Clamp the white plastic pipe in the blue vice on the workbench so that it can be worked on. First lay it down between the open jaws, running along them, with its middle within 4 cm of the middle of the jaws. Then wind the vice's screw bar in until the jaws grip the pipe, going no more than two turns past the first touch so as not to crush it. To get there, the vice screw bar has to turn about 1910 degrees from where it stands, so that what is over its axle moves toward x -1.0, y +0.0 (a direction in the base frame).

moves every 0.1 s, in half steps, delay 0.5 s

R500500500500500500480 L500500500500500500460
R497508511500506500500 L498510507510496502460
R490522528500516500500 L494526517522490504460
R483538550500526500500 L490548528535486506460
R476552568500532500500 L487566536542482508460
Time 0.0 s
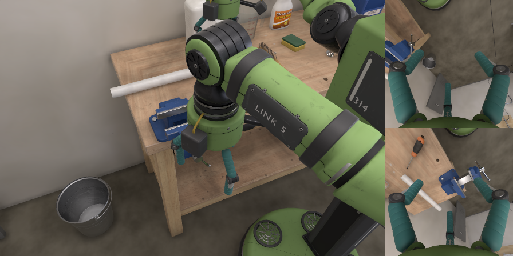C547 R517606426500600500538500407102e562563477 L507606326500600500538500407102e558563279

R472558582500534500500 L487576542545482508460
R470562589500536500500 L488582543546480509460
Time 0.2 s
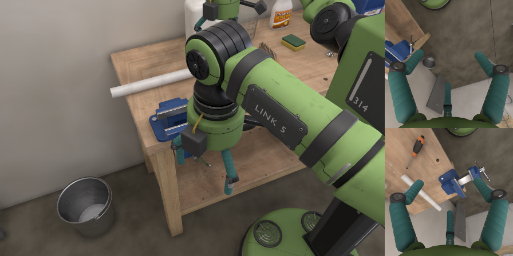C547 R517606426500600500537500407084e562563477 L507606326500600501538501408091e558563279

R470562592501534501500 L488582543546482509500
R470562592501534501500 L488582543546482509500
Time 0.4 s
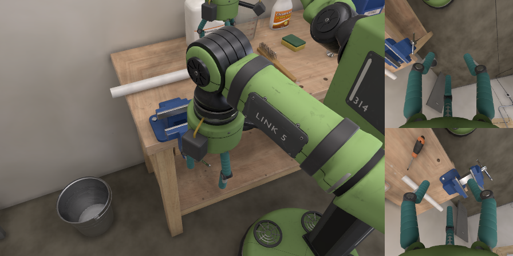C547 R516608429500600500532500405082e565563477 L506609328498600509541509409050e558567276

R469562591501534501500 L488582543546482509500e523590466
R470564589501534501500 L488582543546480509500e527590470
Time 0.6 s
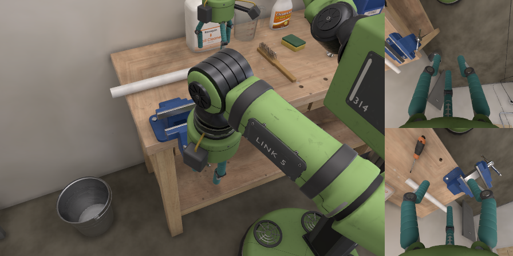C547 R514613435500600500523500403082e568562478 L505615331495598521546521413017e558573273

R470564589501534501500 L487582545546480509500e531592475
R470566589501534499500 L487580545546480509500e532596482
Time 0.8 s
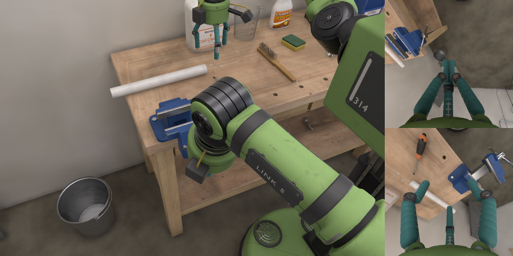C547 R511618442500600499513499401082e571561478 L504622334492594533550532419002e560580269

R470566589501534499500 L487580545546480509500e532598490
R470566589500534500500 L487580545546480509500
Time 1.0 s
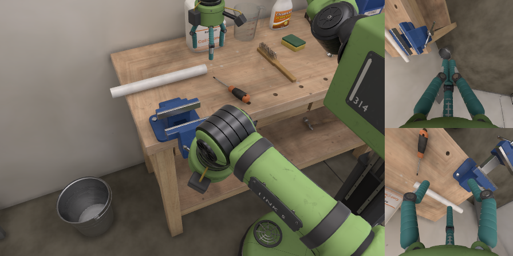C547 R509623450500600499503499400082e573561478 L503628338488589544552544427002e561587266

R469566588501534501500 L485578546545482511500
R470568586501534501500 L484578547545482511500
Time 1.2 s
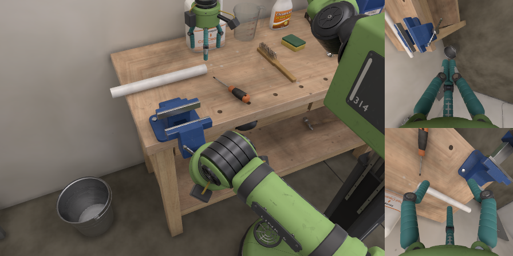C547 R507628457500600499494499400082e572561479 L502635341483582554555554436002e563594264

R472570585501534501500 L482576549545480511500
R473574584501534501500 L482574552546480509500
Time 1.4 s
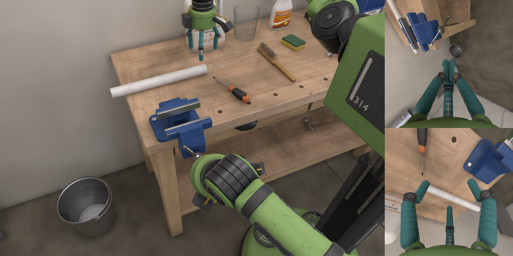C547 R504633464501600500484500401082e571563479 L501641345478574563557562447002e566602263

R472576579501534501500 L479570554546480509500
R474580575501534501500 L475568555546480509500
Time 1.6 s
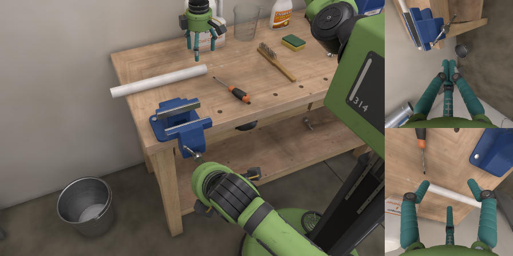C547 R502639471501600499475499403082e569565479 L500647349473565571558570458002e569610263

R477578564503534500500 L475556555545480508500
R484572547501534501500 L475542550545480508500
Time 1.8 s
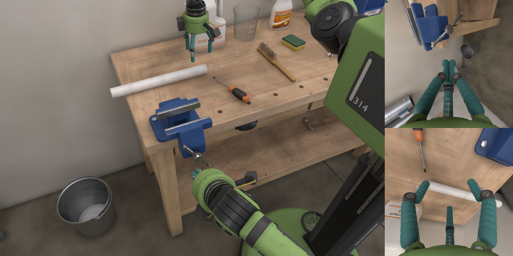C547 R500644478500600499466500406082e566567479 L499654353468555577558576470002e571619265

R490552528501528501500 L481526536536484507500
R495530513
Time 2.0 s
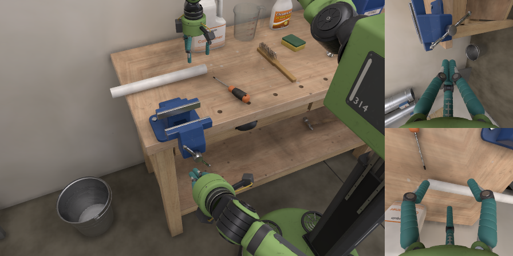C547 R498650485500600499457499410082e563570479 L497659357462544582557580483002e575628269

L495506507
R499502499500502500500
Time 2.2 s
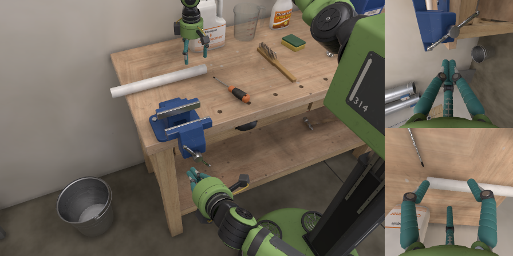C547 R496657491500600500449500414082e560575479 L495664362457532584556583497002e578637276

hold
hold
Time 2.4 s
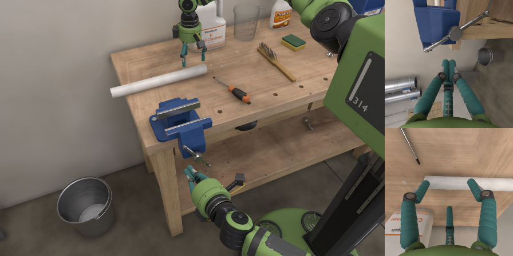C547 R495662494500600500441500419082e557578478 L493667365453522585554583509002e581643284

R500500500
R500508500
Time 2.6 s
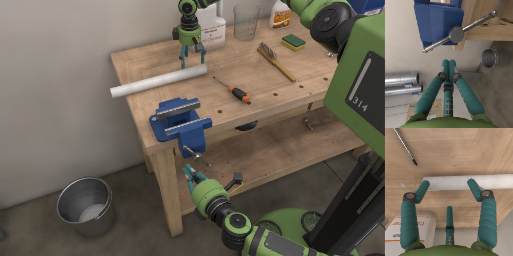C547 R494663494500600500439500421082e557578478 L493668366451518585553584513002e583646287

R500536500
R500566500 L501498499
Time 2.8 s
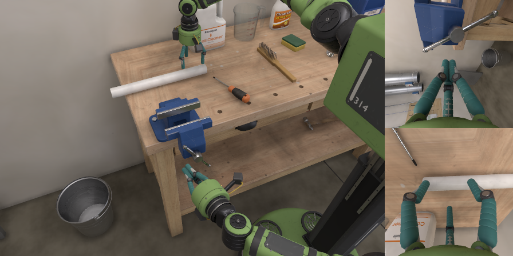C547 R494663494500600500439500421082e557579478 L493668366451517585553584514002e583646287

R500580500 L501498499500498500500
R501576501 L500500500
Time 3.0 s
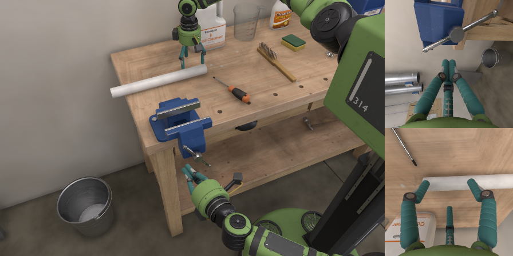C547 R494664494500600500439500421082e557579478 L493668366451517585553584514002e583646287

R501556501
R501536501
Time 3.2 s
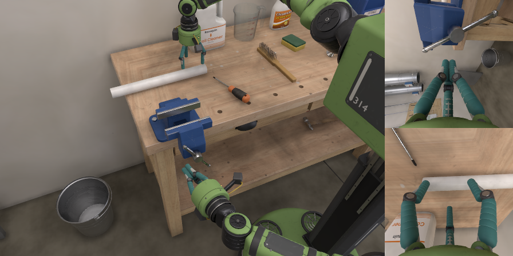C547 R494665494500600500439500421082e556579478 L493668366451517585553584514002e583646287

R500518500
R500508500
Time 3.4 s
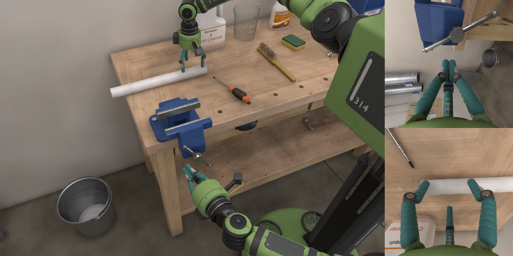C547 R494671494500600500439500421082e554582478 L493667366450517585553584514002e583646287

hold
R500502500501500499460
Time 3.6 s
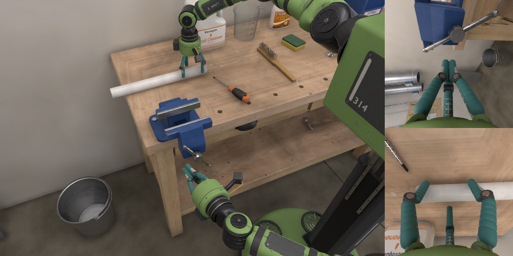C547 R494677494500600500439500421082e553585477 L493668366450518585553584514002e583646287

R500500500500500500460
R500500500500500500460
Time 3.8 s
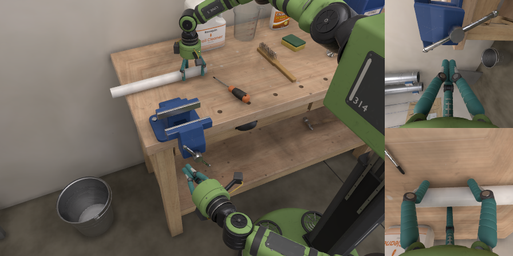C547 R494679494500600500439500421082e552586477 L493667366450517585553584514002e583646287

R500500500500500500460
R500502500500500500490
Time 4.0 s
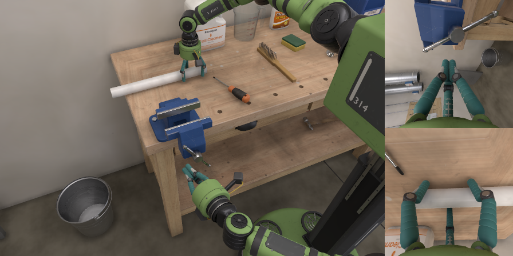C547 R494679494500600500439500421082e552586477 L493668366450517585553584514002e583646287

R500500500500500500490
R500500500500500500490
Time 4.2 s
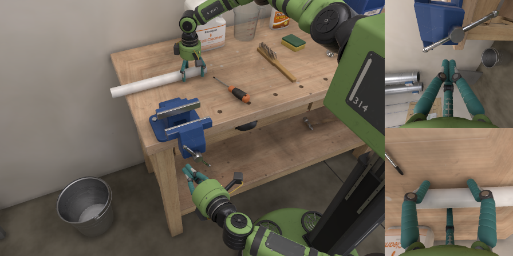C547 R494679494500600500439500421063e552586477 L493668366450517585553584514002e583646287

hold
hold
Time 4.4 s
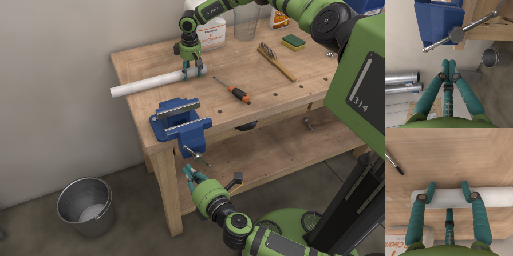C547 R494679494500600500439500421056e552586477 L493668366450517585553584514002e583646287

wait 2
R503474489
R510446475
R518418448497500500500
R526402425493500498500
R534402404489500497500
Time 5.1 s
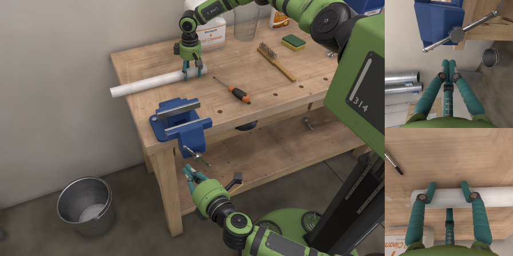C547 R494679494500600500439500421056e552586477 L493668366450517585553584514002e583646287

R538408393489500497500
R539416386487500495500
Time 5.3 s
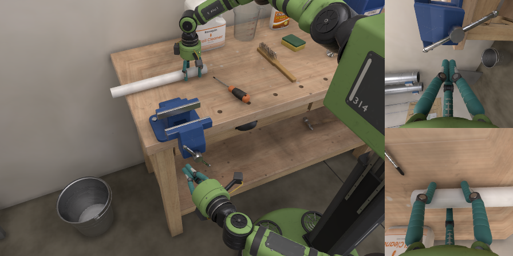C547 R495677493501600500439501421056e553584477 L493668366450518585553584514002e583646287

R541422382487500495500e544456503
R543426377486500497500
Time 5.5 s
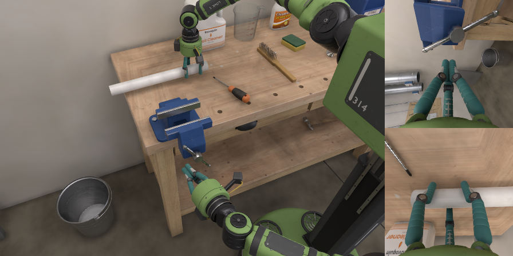C547 R497669488501600499439500421056e557578478 L493668366450517585553584514002e583646287

R544430376486500497500
R546434375486500497500
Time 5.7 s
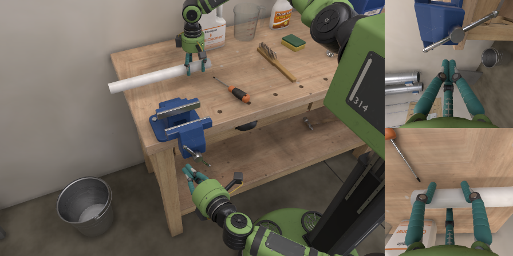C547 R499661480502600497439498421056e560573479 L493667366450517585553584514002e583646287

R546438372486500497500
R544444370487500495500
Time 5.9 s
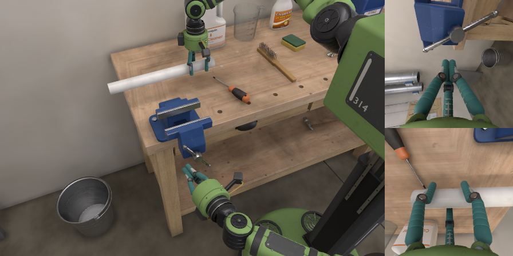C547 R502655471503600494439497421056e564568479 L493668366450517585553584514002e583646287

R544452368487500495500
R546468366487500495500
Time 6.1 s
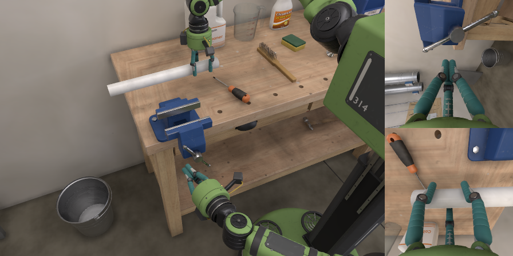C547 R506650461504600491438495421056e567566479 L493668366450517585553584514002e583646287

R546484366486500497500
R541508387486500497500
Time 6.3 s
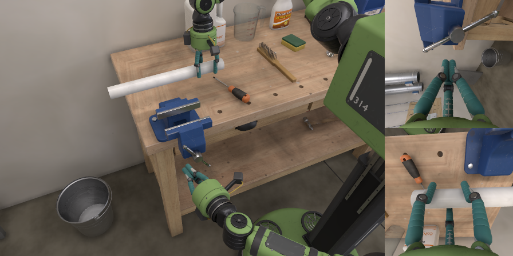C547 R509644451505599488438493422056e569564479 L493668366450517585553584514002e583646287

R530526414486498497500
R518526448
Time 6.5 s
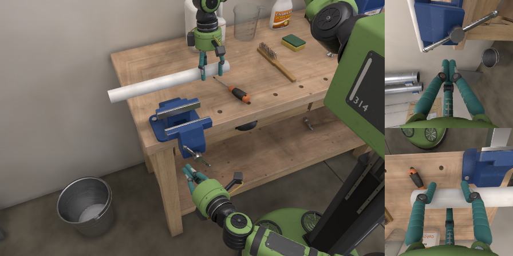C547 R513640440506599485438492422056e569563479 L493668366450517585553584514002e583646287

hold
hold
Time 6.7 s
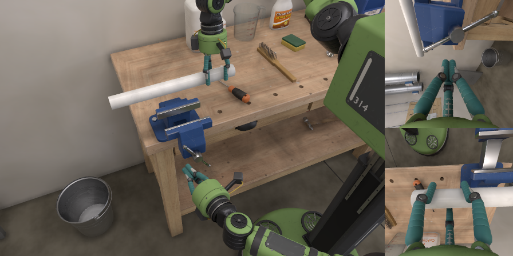C547 R516638430507598482438490422056e567564479 L493668366450517585553584514002e583646287

hold
R501500499
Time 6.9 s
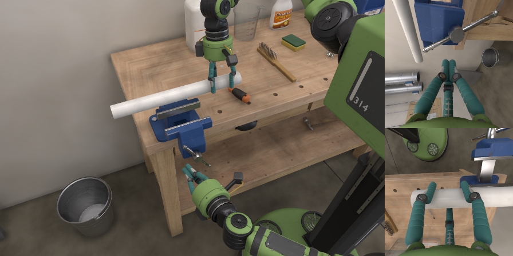C547 R519640421509597479438488422056e565566479 L493668366450517585553584514002e583646287

hold
R499518499 L497502508
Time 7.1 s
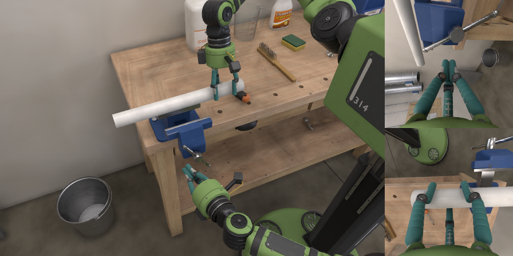C547 R520642418510597477438487422056e563568479 L493668366450517585553584514002e583646287

R497552500499502501500 L488506522500502500500
R499580499 L480508534
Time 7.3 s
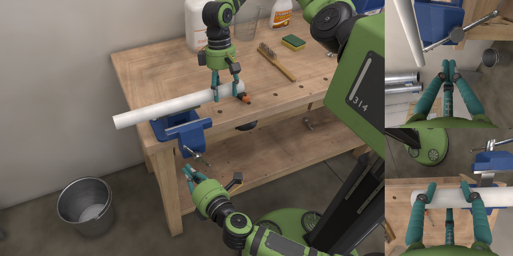C547 R520642418510597476438487422056e563568479 L493668366450517585553584514002e583646287

R497592500 L475508541
R497584500498500504500 L476508538
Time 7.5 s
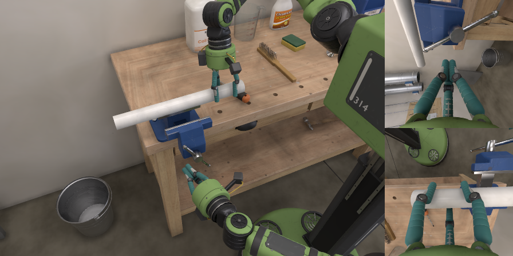C547 R520642418510597476438487422056e563568479 L493668366450517585553584514002e583646287

R499570501 L481506533
R501550499 L486504523
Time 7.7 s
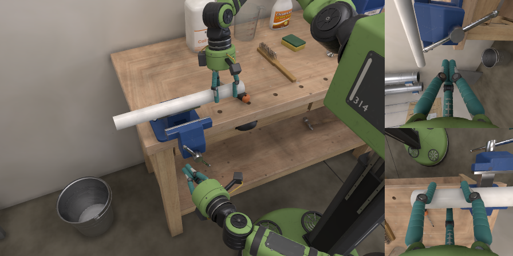C547 R520645418509597476438487422056e562569478 L493668367450517585553584514002e583646288

R501534499 L491502517
R500520500500500500516 L492502510
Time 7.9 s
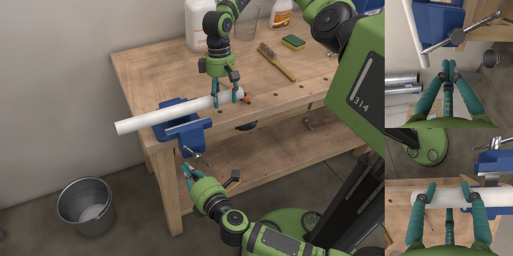C547 R520652418510597476438487423056e560571478 L491669370451517585553584514002e581646292

R500510500
hold
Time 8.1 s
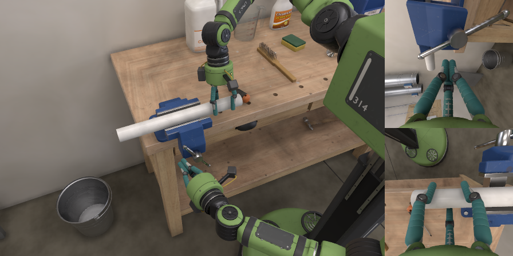C547 R520659418509596475438486423056e558573478 L489669373451517585553584514002e579645295

hold
hold
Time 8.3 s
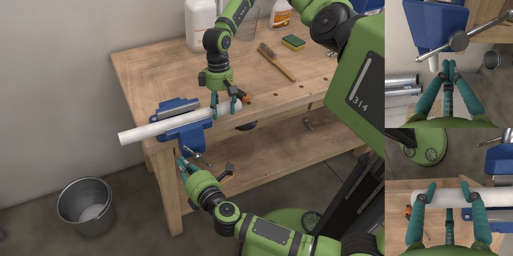C547 R520662418508597475438486423056e557575478 L488669375451517585553584514002e578645297

hold
hold
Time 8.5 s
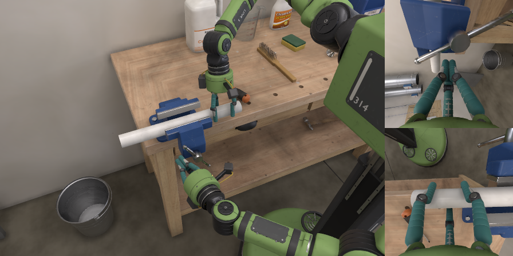C547 R520663418509596475438486423066e556576478 L487670376451517585553584514002e577645298

L510474505e500496473
L524450511e501490450
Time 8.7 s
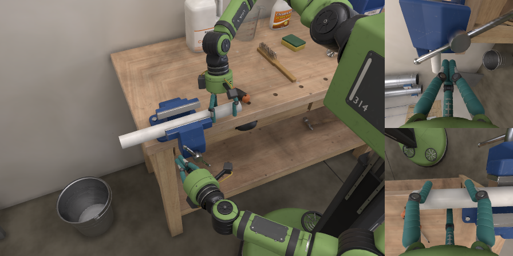C547 R520663418509596475438486423072e556576478 L487670376451517585553584514002e577645298

R500500500 L544436519e502484431
L565442527e501476426
R499500501 L579462533e500474432
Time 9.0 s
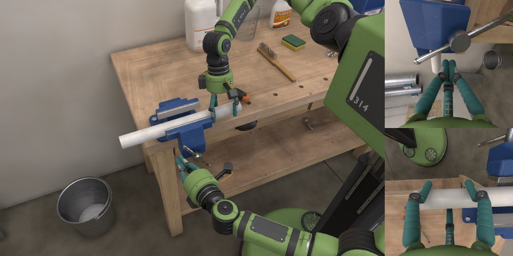C547 R520663418509596475438486423072e556576478 L487670376451517585553584514002e577645298

L594476544e494468440
L596504546e492472456
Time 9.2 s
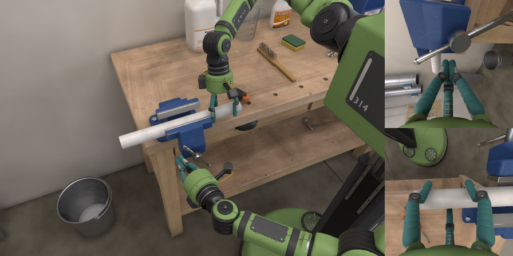C547 R520663418509596475438486423072e557576478 L488668376451518585553584514002e577644295

R506498503 L593528545e482468471
L582552539e478474490
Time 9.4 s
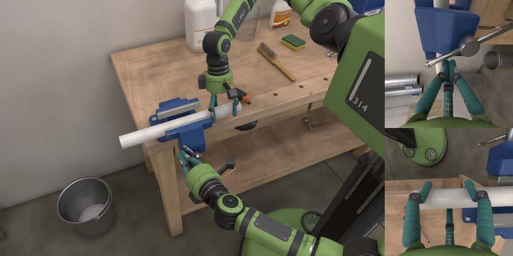C547 R520663418509596475438486423072e557576478 L491663377449519584553584514002e577642289

R504498504 L568570533
L543584523
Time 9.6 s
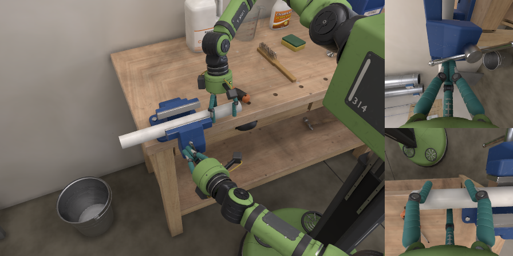C547 R519664418509596475438486423072e556576478 L496661379450518584553584514002e577640284

R500500503 L518594511
L483594496
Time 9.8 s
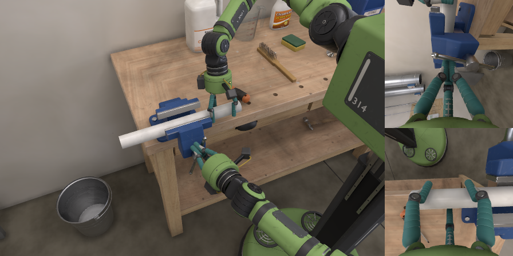C547 R519664418509596475438486423072e556576478 L502661382448517584552584515002e576637281

R497502503 L458590484
L435578473
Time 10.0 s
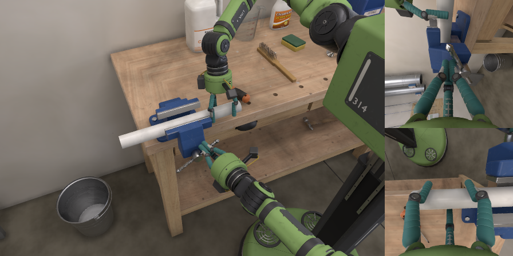C547 R519663418509597475438486423072e557575478 L508665384449516584552584515002e574635281

L415556463
L403524459
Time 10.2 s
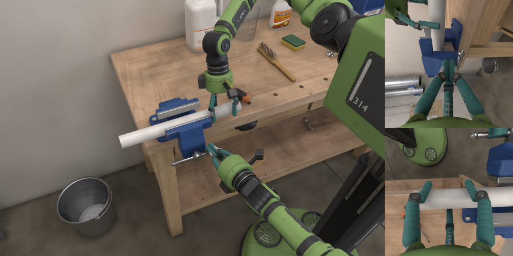C547 R520663418509597475438486423072e557575478 L511671386449516585552584515002e571634283

R496500501 L397494458
L408462462
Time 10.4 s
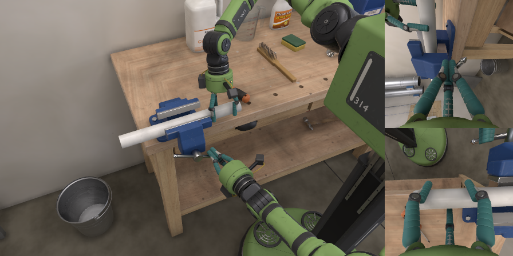C547 R520663418509597475438486423072e557575478 L510677386450515585552584516002e567631287

L421436469e475454493
L446414479
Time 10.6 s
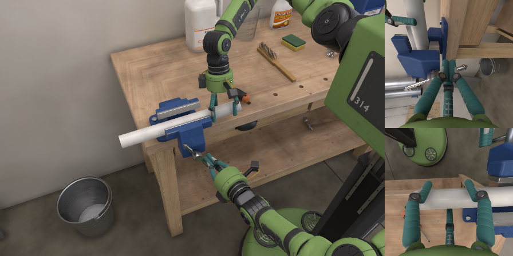C547 R520663419509597475438486423072e557575478 L506683384451516586553584515002e564629293

R499502501 L466400490
R499500501 L493394501
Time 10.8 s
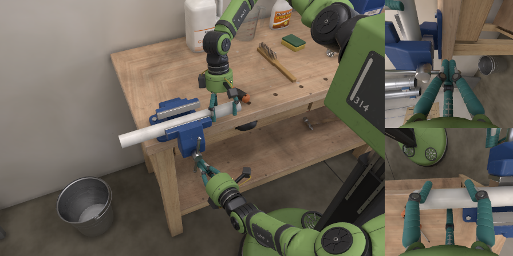C547 R520663419509597475438486423072e557575478 L499685382452516586553584514002e561627297

L521398514
L545412526
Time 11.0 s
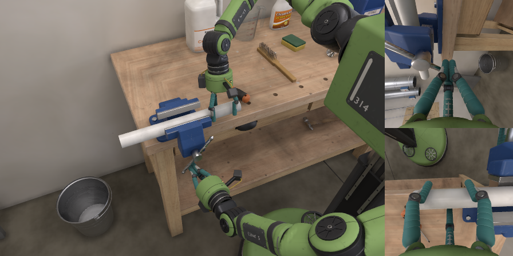C547 R520663419509597475438486423072e557575478 L493682379451517586553583514002e559624297

R501500501 L569432537
L583458544
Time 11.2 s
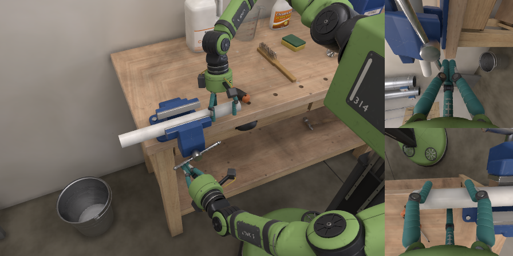C547 R519663419509596475438486423072e557575478 L489677378451518585554583513002e558621293

R503500503 L593484545
R503500503 L591516544
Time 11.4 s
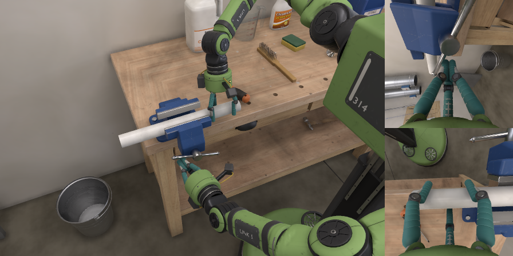C547 R519664419509596475438486423072e557575478 L489670377451519585554583512002e558617288

L589542544504504502500
R504498504 L572570535
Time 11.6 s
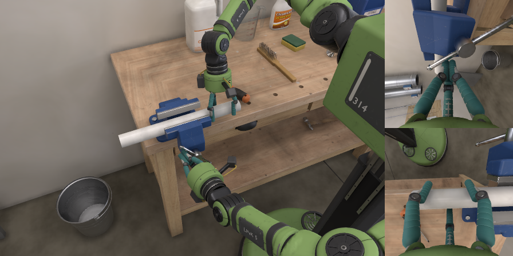C547 R519664419509596475438486423072e557575478 L492663379450519585554583513002e561618283

R501500504501500501460 L544592522
R500500503500500500460 L519604512
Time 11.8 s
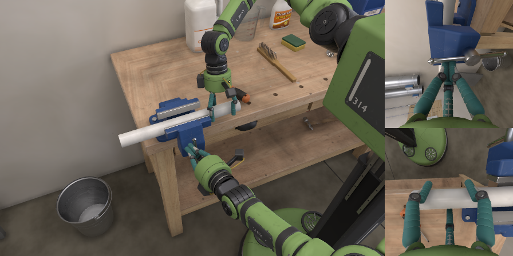C547 R519664419509596475438486423072e557575478 L497660381449520584554583513002e567627280

R497502503500500500460 L490606498
R497502503500500500490 L460594483
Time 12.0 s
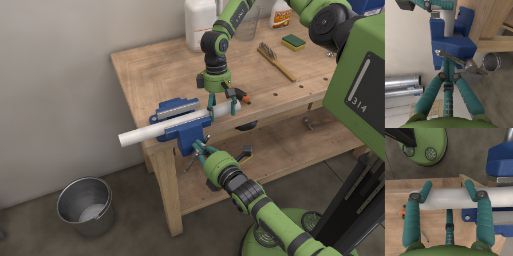C547 R519664419509596475438486423072e557575478 L504661384450517585553583514002e573634281

R497502503500500500490 L438580473
R499502501500500500490 L418558464
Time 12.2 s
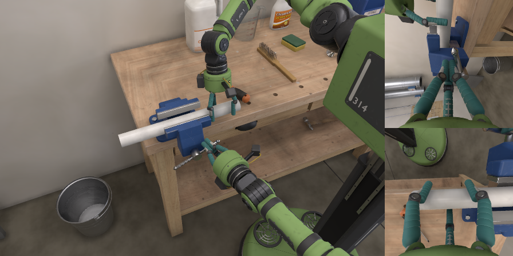C547 R519663420509596475438486423072e557575478 L509666387448515584551585517002e577640284

L407534457
L402498457
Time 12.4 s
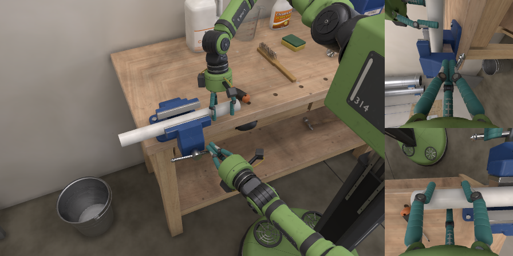C547 R519663420509597476438486423056e557575478 L511673388450514585552584516002e573637286

L406468459
R499496496 L420440465
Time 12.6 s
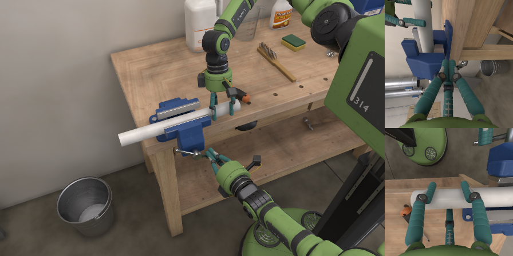C547 R519663420508597476438486423056e557575478 L508680387451515586552584516002e568634290

R500492492 L439418474
R502482490 L465406486
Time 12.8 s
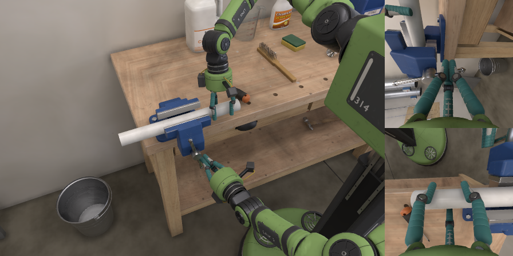C547 R519663420508597475438486423056e557575478 L502684385451516586553584514002e564631295

R500470492 L487396495e485442438
R503462494 L518398511
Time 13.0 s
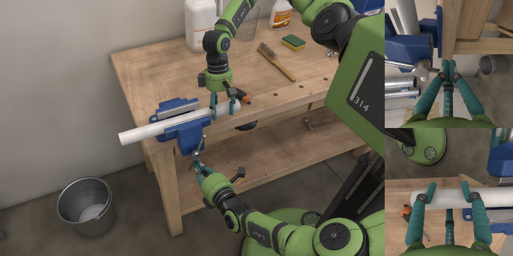C547 R519664420508597475438485423056e557575478 L496684382452516586553584514002e562628299

R503460497 L546410523
R503466500 L568428536
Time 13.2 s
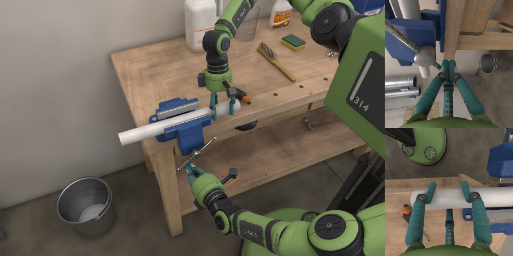C547 R519663420508597476438486423056e557575478 L490680380452517586553584513002e559624297

R503476500 L584452542
R501486501 L575472538
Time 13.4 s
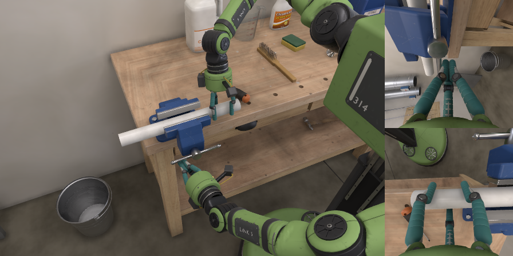C547 R519662419509597476438486423056e557574478 L488674379451518585554583513002e558620292

R501492501
hold
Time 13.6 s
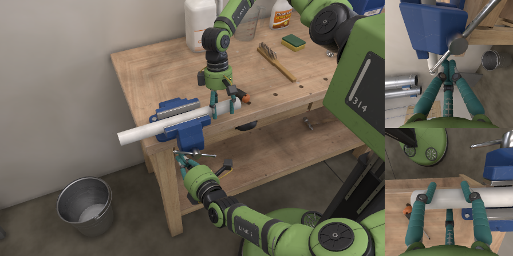C547 R519659419509597476438486423056e559573478 L489667379451520585554583512002e558617287

hold
hold
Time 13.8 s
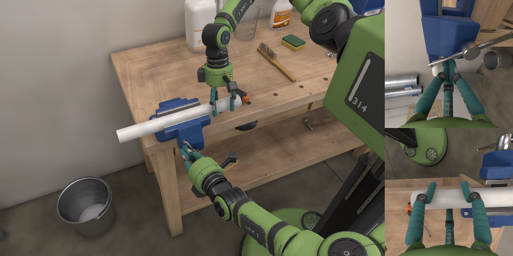C547 R519656419509597476438486423056e559572478 L493661381450519584554583513002e562621283

hold
hold
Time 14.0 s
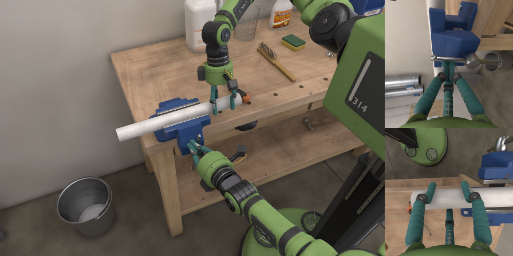C547 R519656419509597476438486423056e559572478 L499660384450518584553583514002e567629282

L503502500
hold
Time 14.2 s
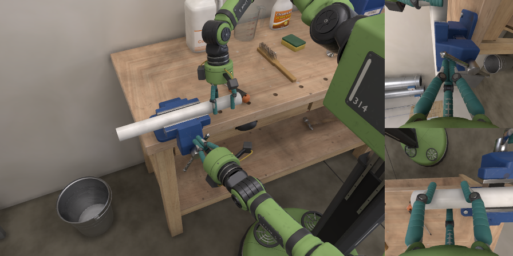C547 R520655419509597476438486423056e559571478 L501658385450517585553584514002e568629281

L503504500
hold
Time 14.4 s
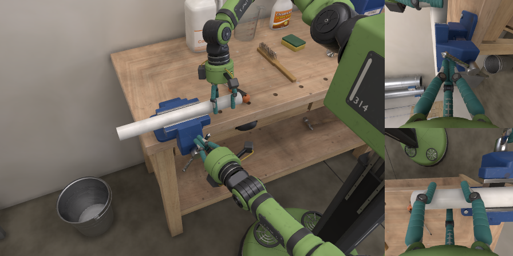C547 R520655419509597476438486423056e560571478 L501658385451517585553584514002e568629281

hold
hold
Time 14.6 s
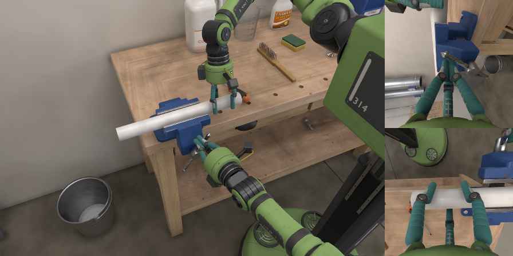C547 R520655419509597476438486423056e559571478 L501659385451517585553584514002e568629281

hold
L526516511
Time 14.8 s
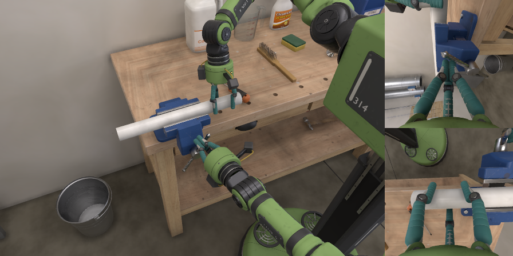C547 R520655419509597476438486423056e559571478 L501659385450517585553584514002e568629281

L549534521
L562558527
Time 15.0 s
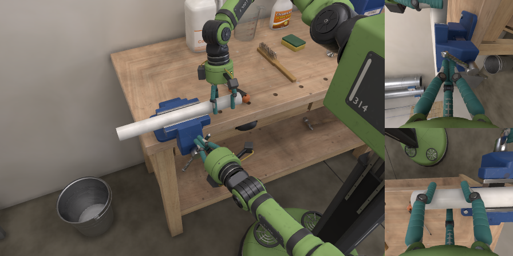C547 R520655419509597476438486423056e559571478 L501659385451517585553584514002e568629281

R501500501 L561578528
L543590520
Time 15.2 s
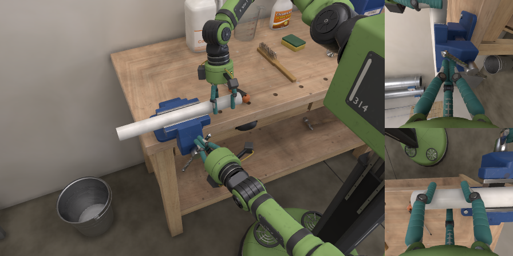C547 R520655419509597476438486423056e559571478 L501659385451517585553584514002e568629281

L522598512
R499500501500500503500 L486596497
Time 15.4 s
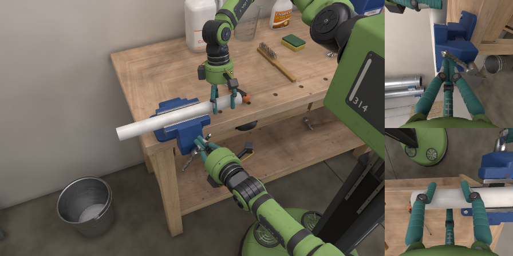C547 R519655419509597476438486423056e559571478 L503660386450517585553584515002e571633282

L460590483
R497500503 L435574470
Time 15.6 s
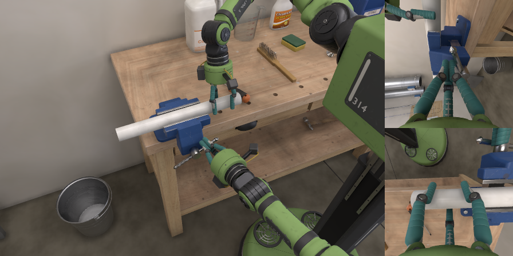C547 R519655419509597476438486423056e559572478 L507665387449516584552584516002e576639284

R497500503499500501500 L418554464
L406522459
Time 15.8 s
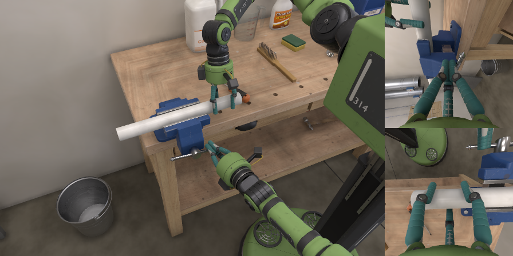C547 R520655419509597476438486423056e559572478 L510672389450516585553584515002e574638286

L402496457
L407464460
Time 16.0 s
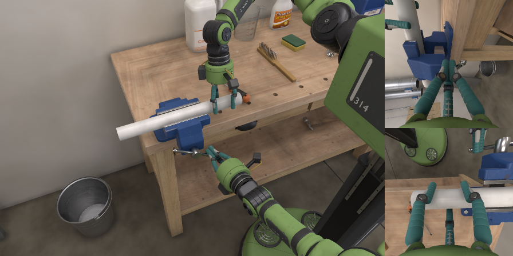C547 R520655419508597476438486423056e559571478 L509679389451514586552584516002e570636290

L418440466
L439416474
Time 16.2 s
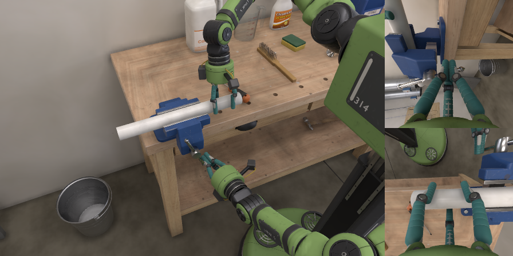C547 R520655419508597476438486423056e560571478 L504684387452516586553584514002e566633295

L464404487
L489396497
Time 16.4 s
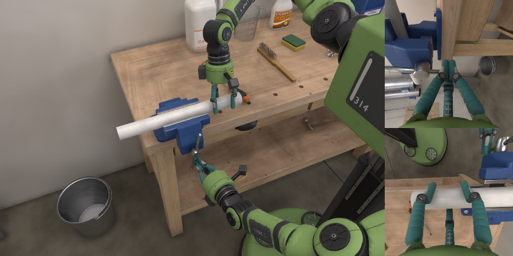C547 R520655419508597476438486423056e560571478 L497685384452516586553584514002e563630299

L514396509
L541408522
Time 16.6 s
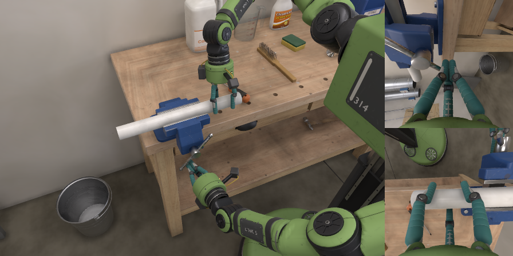C547 R520655419508597475438486423056e560571478 L491682382452517586553584513002e560626300

L565422533
R503498500 L582448542
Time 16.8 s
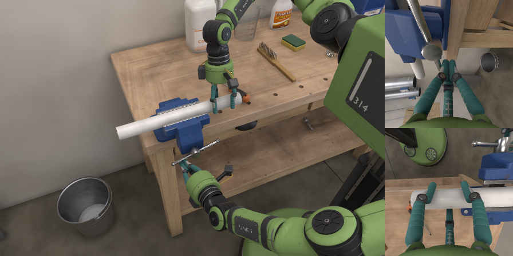C547 R519655419508597475438486423056e560571478 L488676381452519585554584512002e558622297

L593474545
L591506544
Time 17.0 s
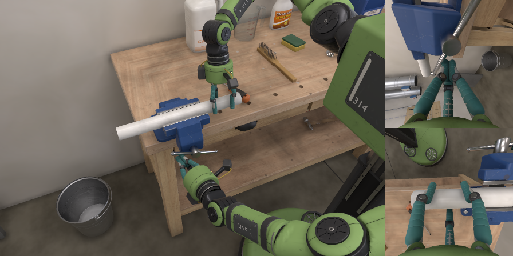C547 R519656419508597475438486423056e560571478 L488669380451519585554583513002e558619291

L587534542
L572560535
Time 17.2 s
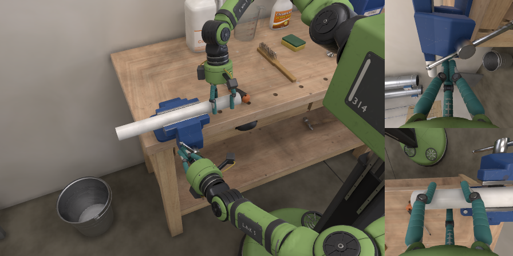C547 R519656419509597476438486423056e560571478 L491663382450519584554583513002e560620286

L550584522
L528598513
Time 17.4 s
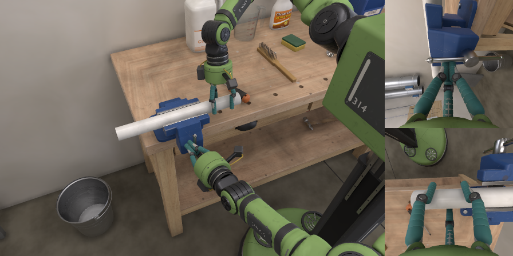C547 R519656419509597476438486423056e560571478 L497661385450518585553583514002e565626283

L499604501
L469596487
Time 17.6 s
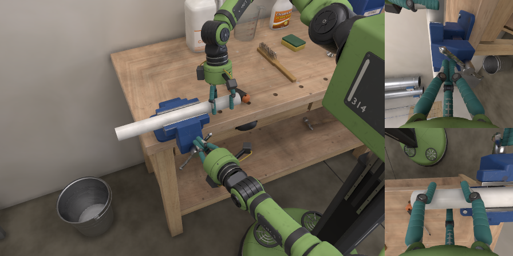C547 R519656419509597476438486423056e560571478 L504662388451517585553584514002e571635284

L446584476
L424562464
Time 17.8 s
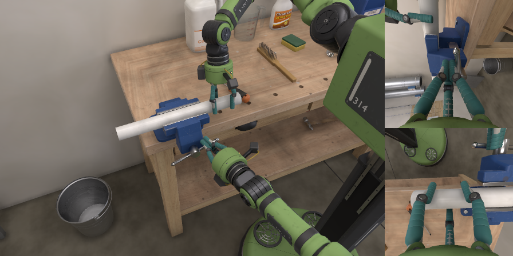C547 R520655419508597476438486423056e560571478 L508667390450516585552584515002e576640286

L409540459
L400508456
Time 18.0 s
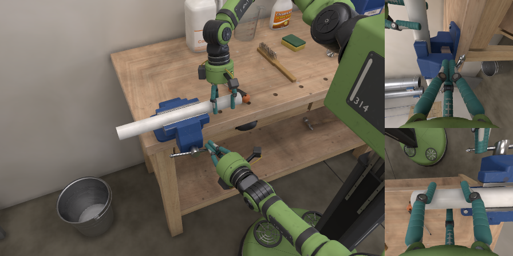C547 R520655419508597476438486423056e560571478 L509674391450514585552584516002e574639288

L404480457
L418448464
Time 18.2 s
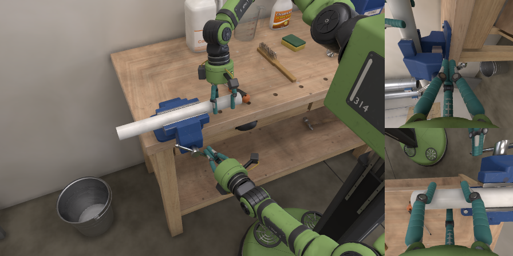C547 R520655419508597476438486423056e560571478 L507681390451514586552584516002e569636293

L433424471
L461408481
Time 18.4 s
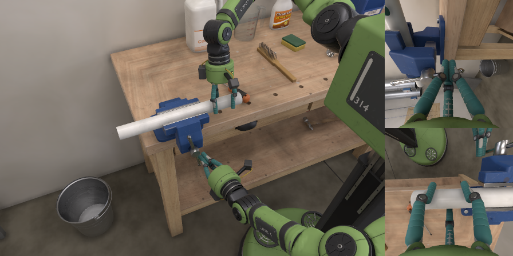C547 R520655419508597475438486423056e560571478 L501685388451516586552584515002e565633298

L481398491
L507396502
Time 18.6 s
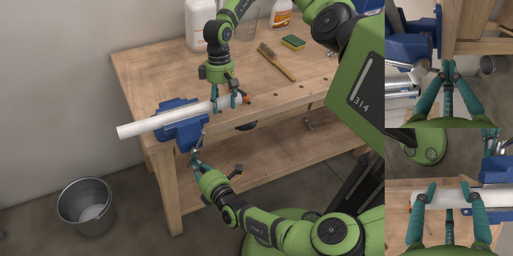C547 R520655419508597476438486423056e560571478 L494684385452516586553584514002e562630302

L533404516
L558420528
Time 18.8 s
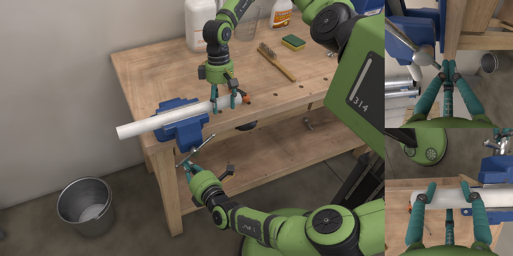C547 R519655419508597475438486423056e560571478 L489680383451518586554583513002e560626301

L578442538
L589472544
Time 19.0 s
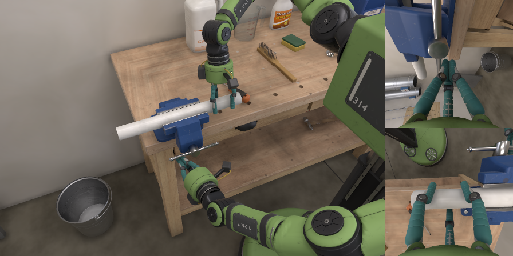C547 R519656419508597475438486423056e560571478 L487673382451518585553584513002e558622297

L594498544
L591528544
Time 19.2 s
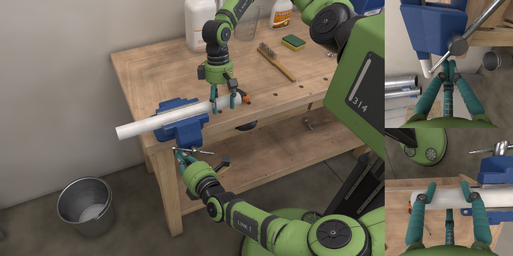C547 R519656419508597475438486423056e560571478 L488666382450518585553583513002e558620291

L582552539
L564578529
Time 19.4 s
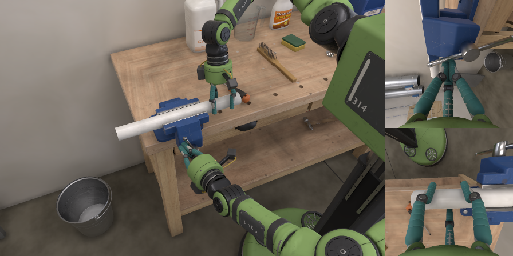C547 R519656419509597475438486423056e560571478 L493662384449519584554583513002e562623286

L540594520
L508604509
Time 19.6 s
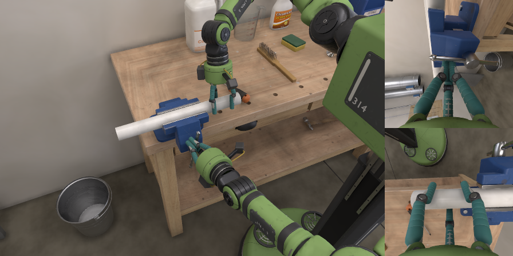C547 R519656419509597476438486423056e560571478 L499661387450518585553583514002e567630284

L482604498
L461590487
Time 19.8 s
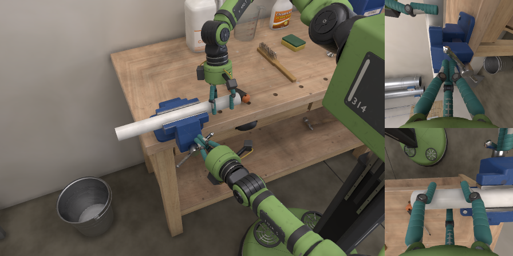C547 R519656419509597476438486423056e560571478 L504663390450517585552584515002e573637286

L444574478
L442554475
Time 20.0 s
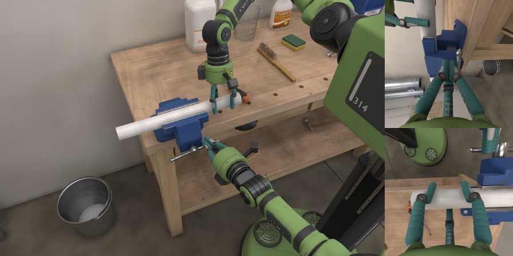C547 R520655419508597476438486423056e560571478 L508669392450515585552584516002e575640288

L446532476
L454518479
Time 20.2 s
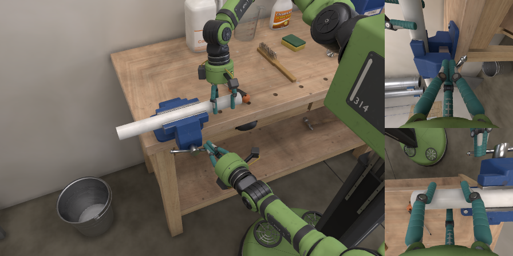C547 R520655419508597476438486423056e560571478 L508676392450513585551584517002e573639291

L464510484
L474506486
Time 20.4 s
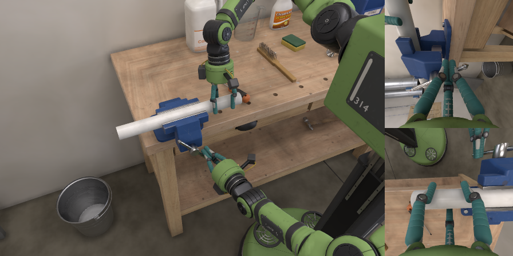C547 R520655419508597476438486423056e560571478 L505682391451514586552584516002e569636296

hold
hold
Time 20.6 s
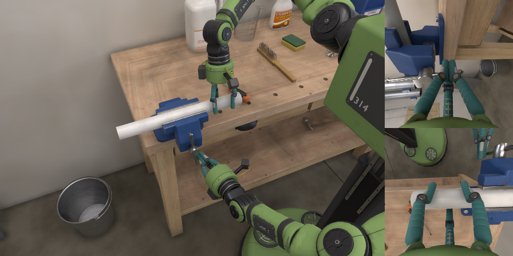C547 R520655419508597475438486423056e560571478 L500685390451516586553584515002e566634299

hold
hold
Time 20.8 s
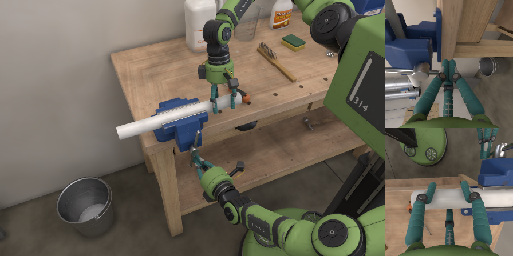C547 R520655419508597475438486423056e560571478 L498686389451516586553584514002e565633301

R497500497500500500516
hold
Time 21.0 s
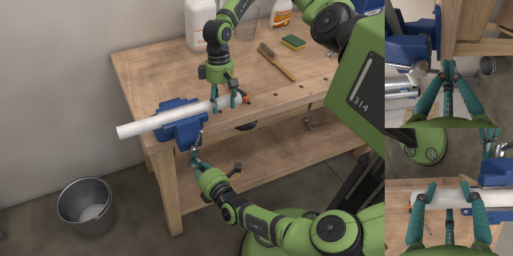C547 R520655419508597475438486423056e560571478 L497686388451517586553584514002e564633302

R499500499
hold
R499494501 L499502496
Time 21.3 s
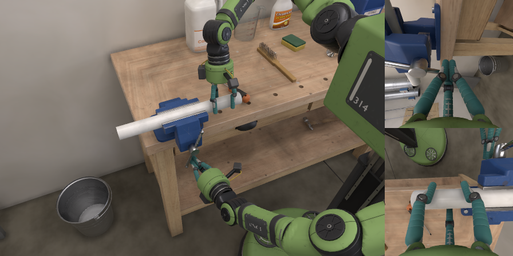C547 R520655419508597475438486423056e560571478 L497686388451517586553584514002e564633302

R497480506 L506500497
R495456510 L519498497
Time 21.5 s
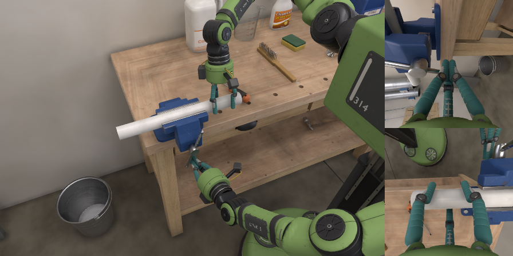C547 R519655419508597475438486423072e560571478 L497686388451517586553584514002e564633302

R494430517 L531496499
R493408522500500500510 L546490485
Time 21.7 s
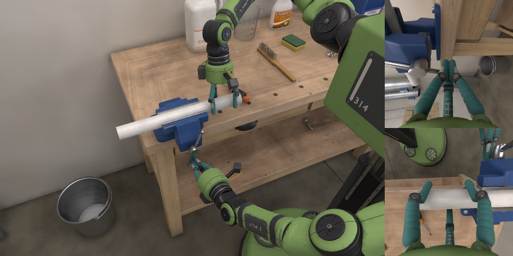C547 R519655419508597475438486423072e560571478 L497686388451517586553584514002e564633302

R493392528 L557484462
R492390529 L564478434500500500534e539502394
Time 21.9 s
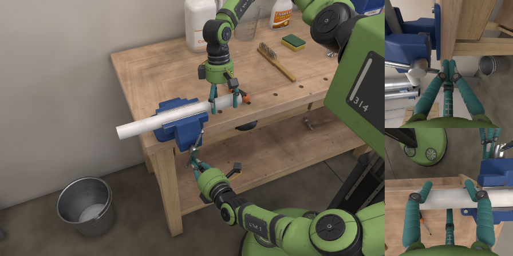C547 R519655420508597475438486423072e560571478 L497686388451517585553584514002e565633302

R492394527e534482502 L565478414
R492412521 L560478408501502501540
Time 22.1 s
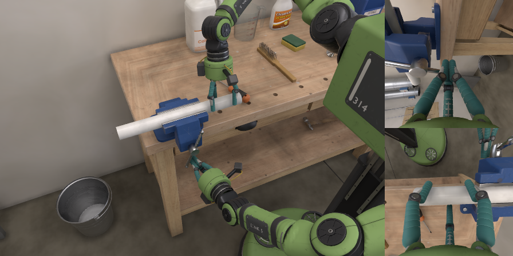C547 R519650421508597475438486423072e562568478 L498686388450517585553584514002e566634299

R495436515 L552482415501502501526
R497460511 L538484435
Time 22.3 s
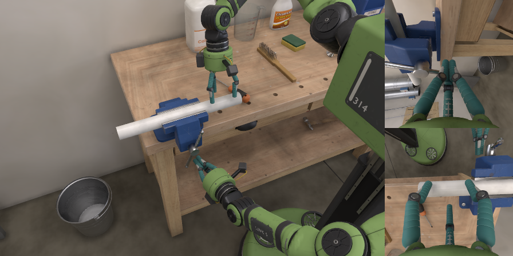C547 R518642423508597475438485423082e566565478 L503685386450517585553584514002e568635294

hold
hold
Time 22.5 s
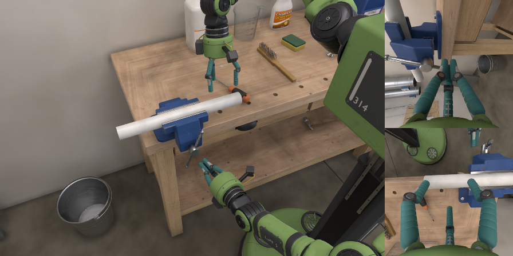C547 R517633425508597475438485423082e569563478 L508683379450518585553583514025e571635284

L503500497
hold
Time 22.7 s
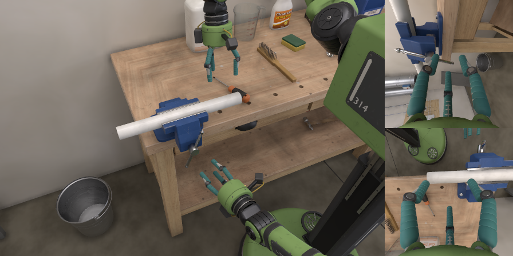C547 R517626426508597475438485423082e571562479 L512682372450517585553584514052e575634276

hold
hold
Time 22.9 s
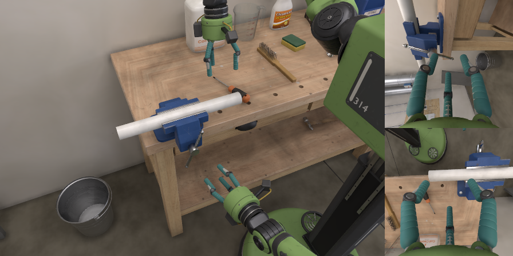C547 R517624427508597475438485423082e571562479 L515681367450517585553584514051e577632271

hold
hold
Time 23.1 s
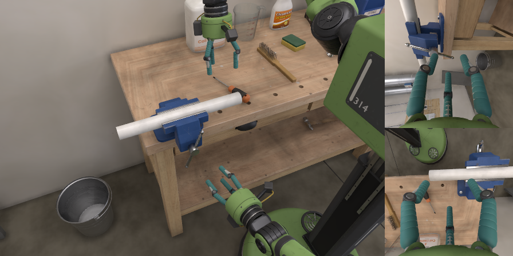C547 R517624427508597475438485423082e571562479 L515681367451517585553584514051e577632271

hold
hold
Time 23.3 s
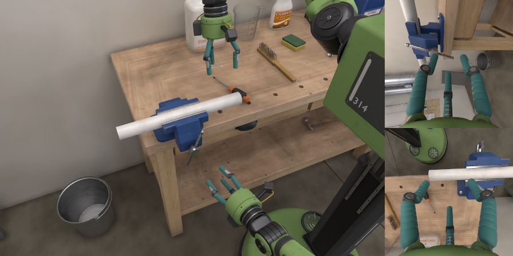C547 R517624427508597475438486423082e571562479 L515681367451517585553584514051e577632271

hold
hold
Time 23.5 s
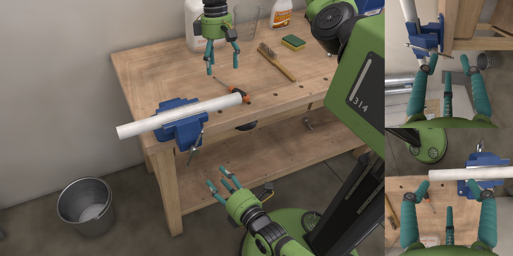C547 R517624427508597475438486423082e571562479 L515681367451517585553584514051e577632271

hold
hold
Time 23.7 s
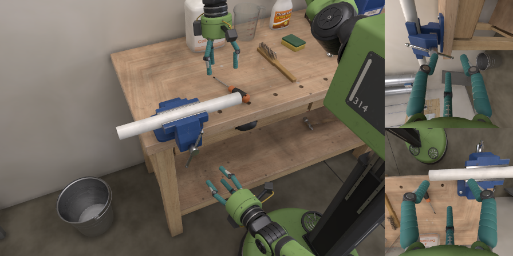C547 R517624427508597475438486423082e571562479 L515681367451517585553584514051e577632271

hold
hold
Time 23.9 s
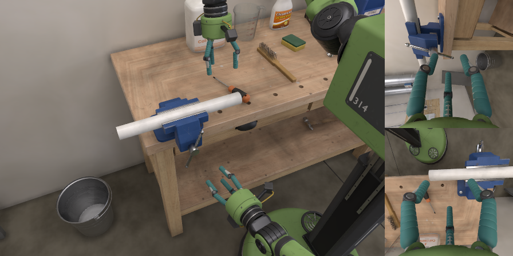C547 R517624427508597475438486423082e571562479 L515681367451517585553584514051e577632271

done
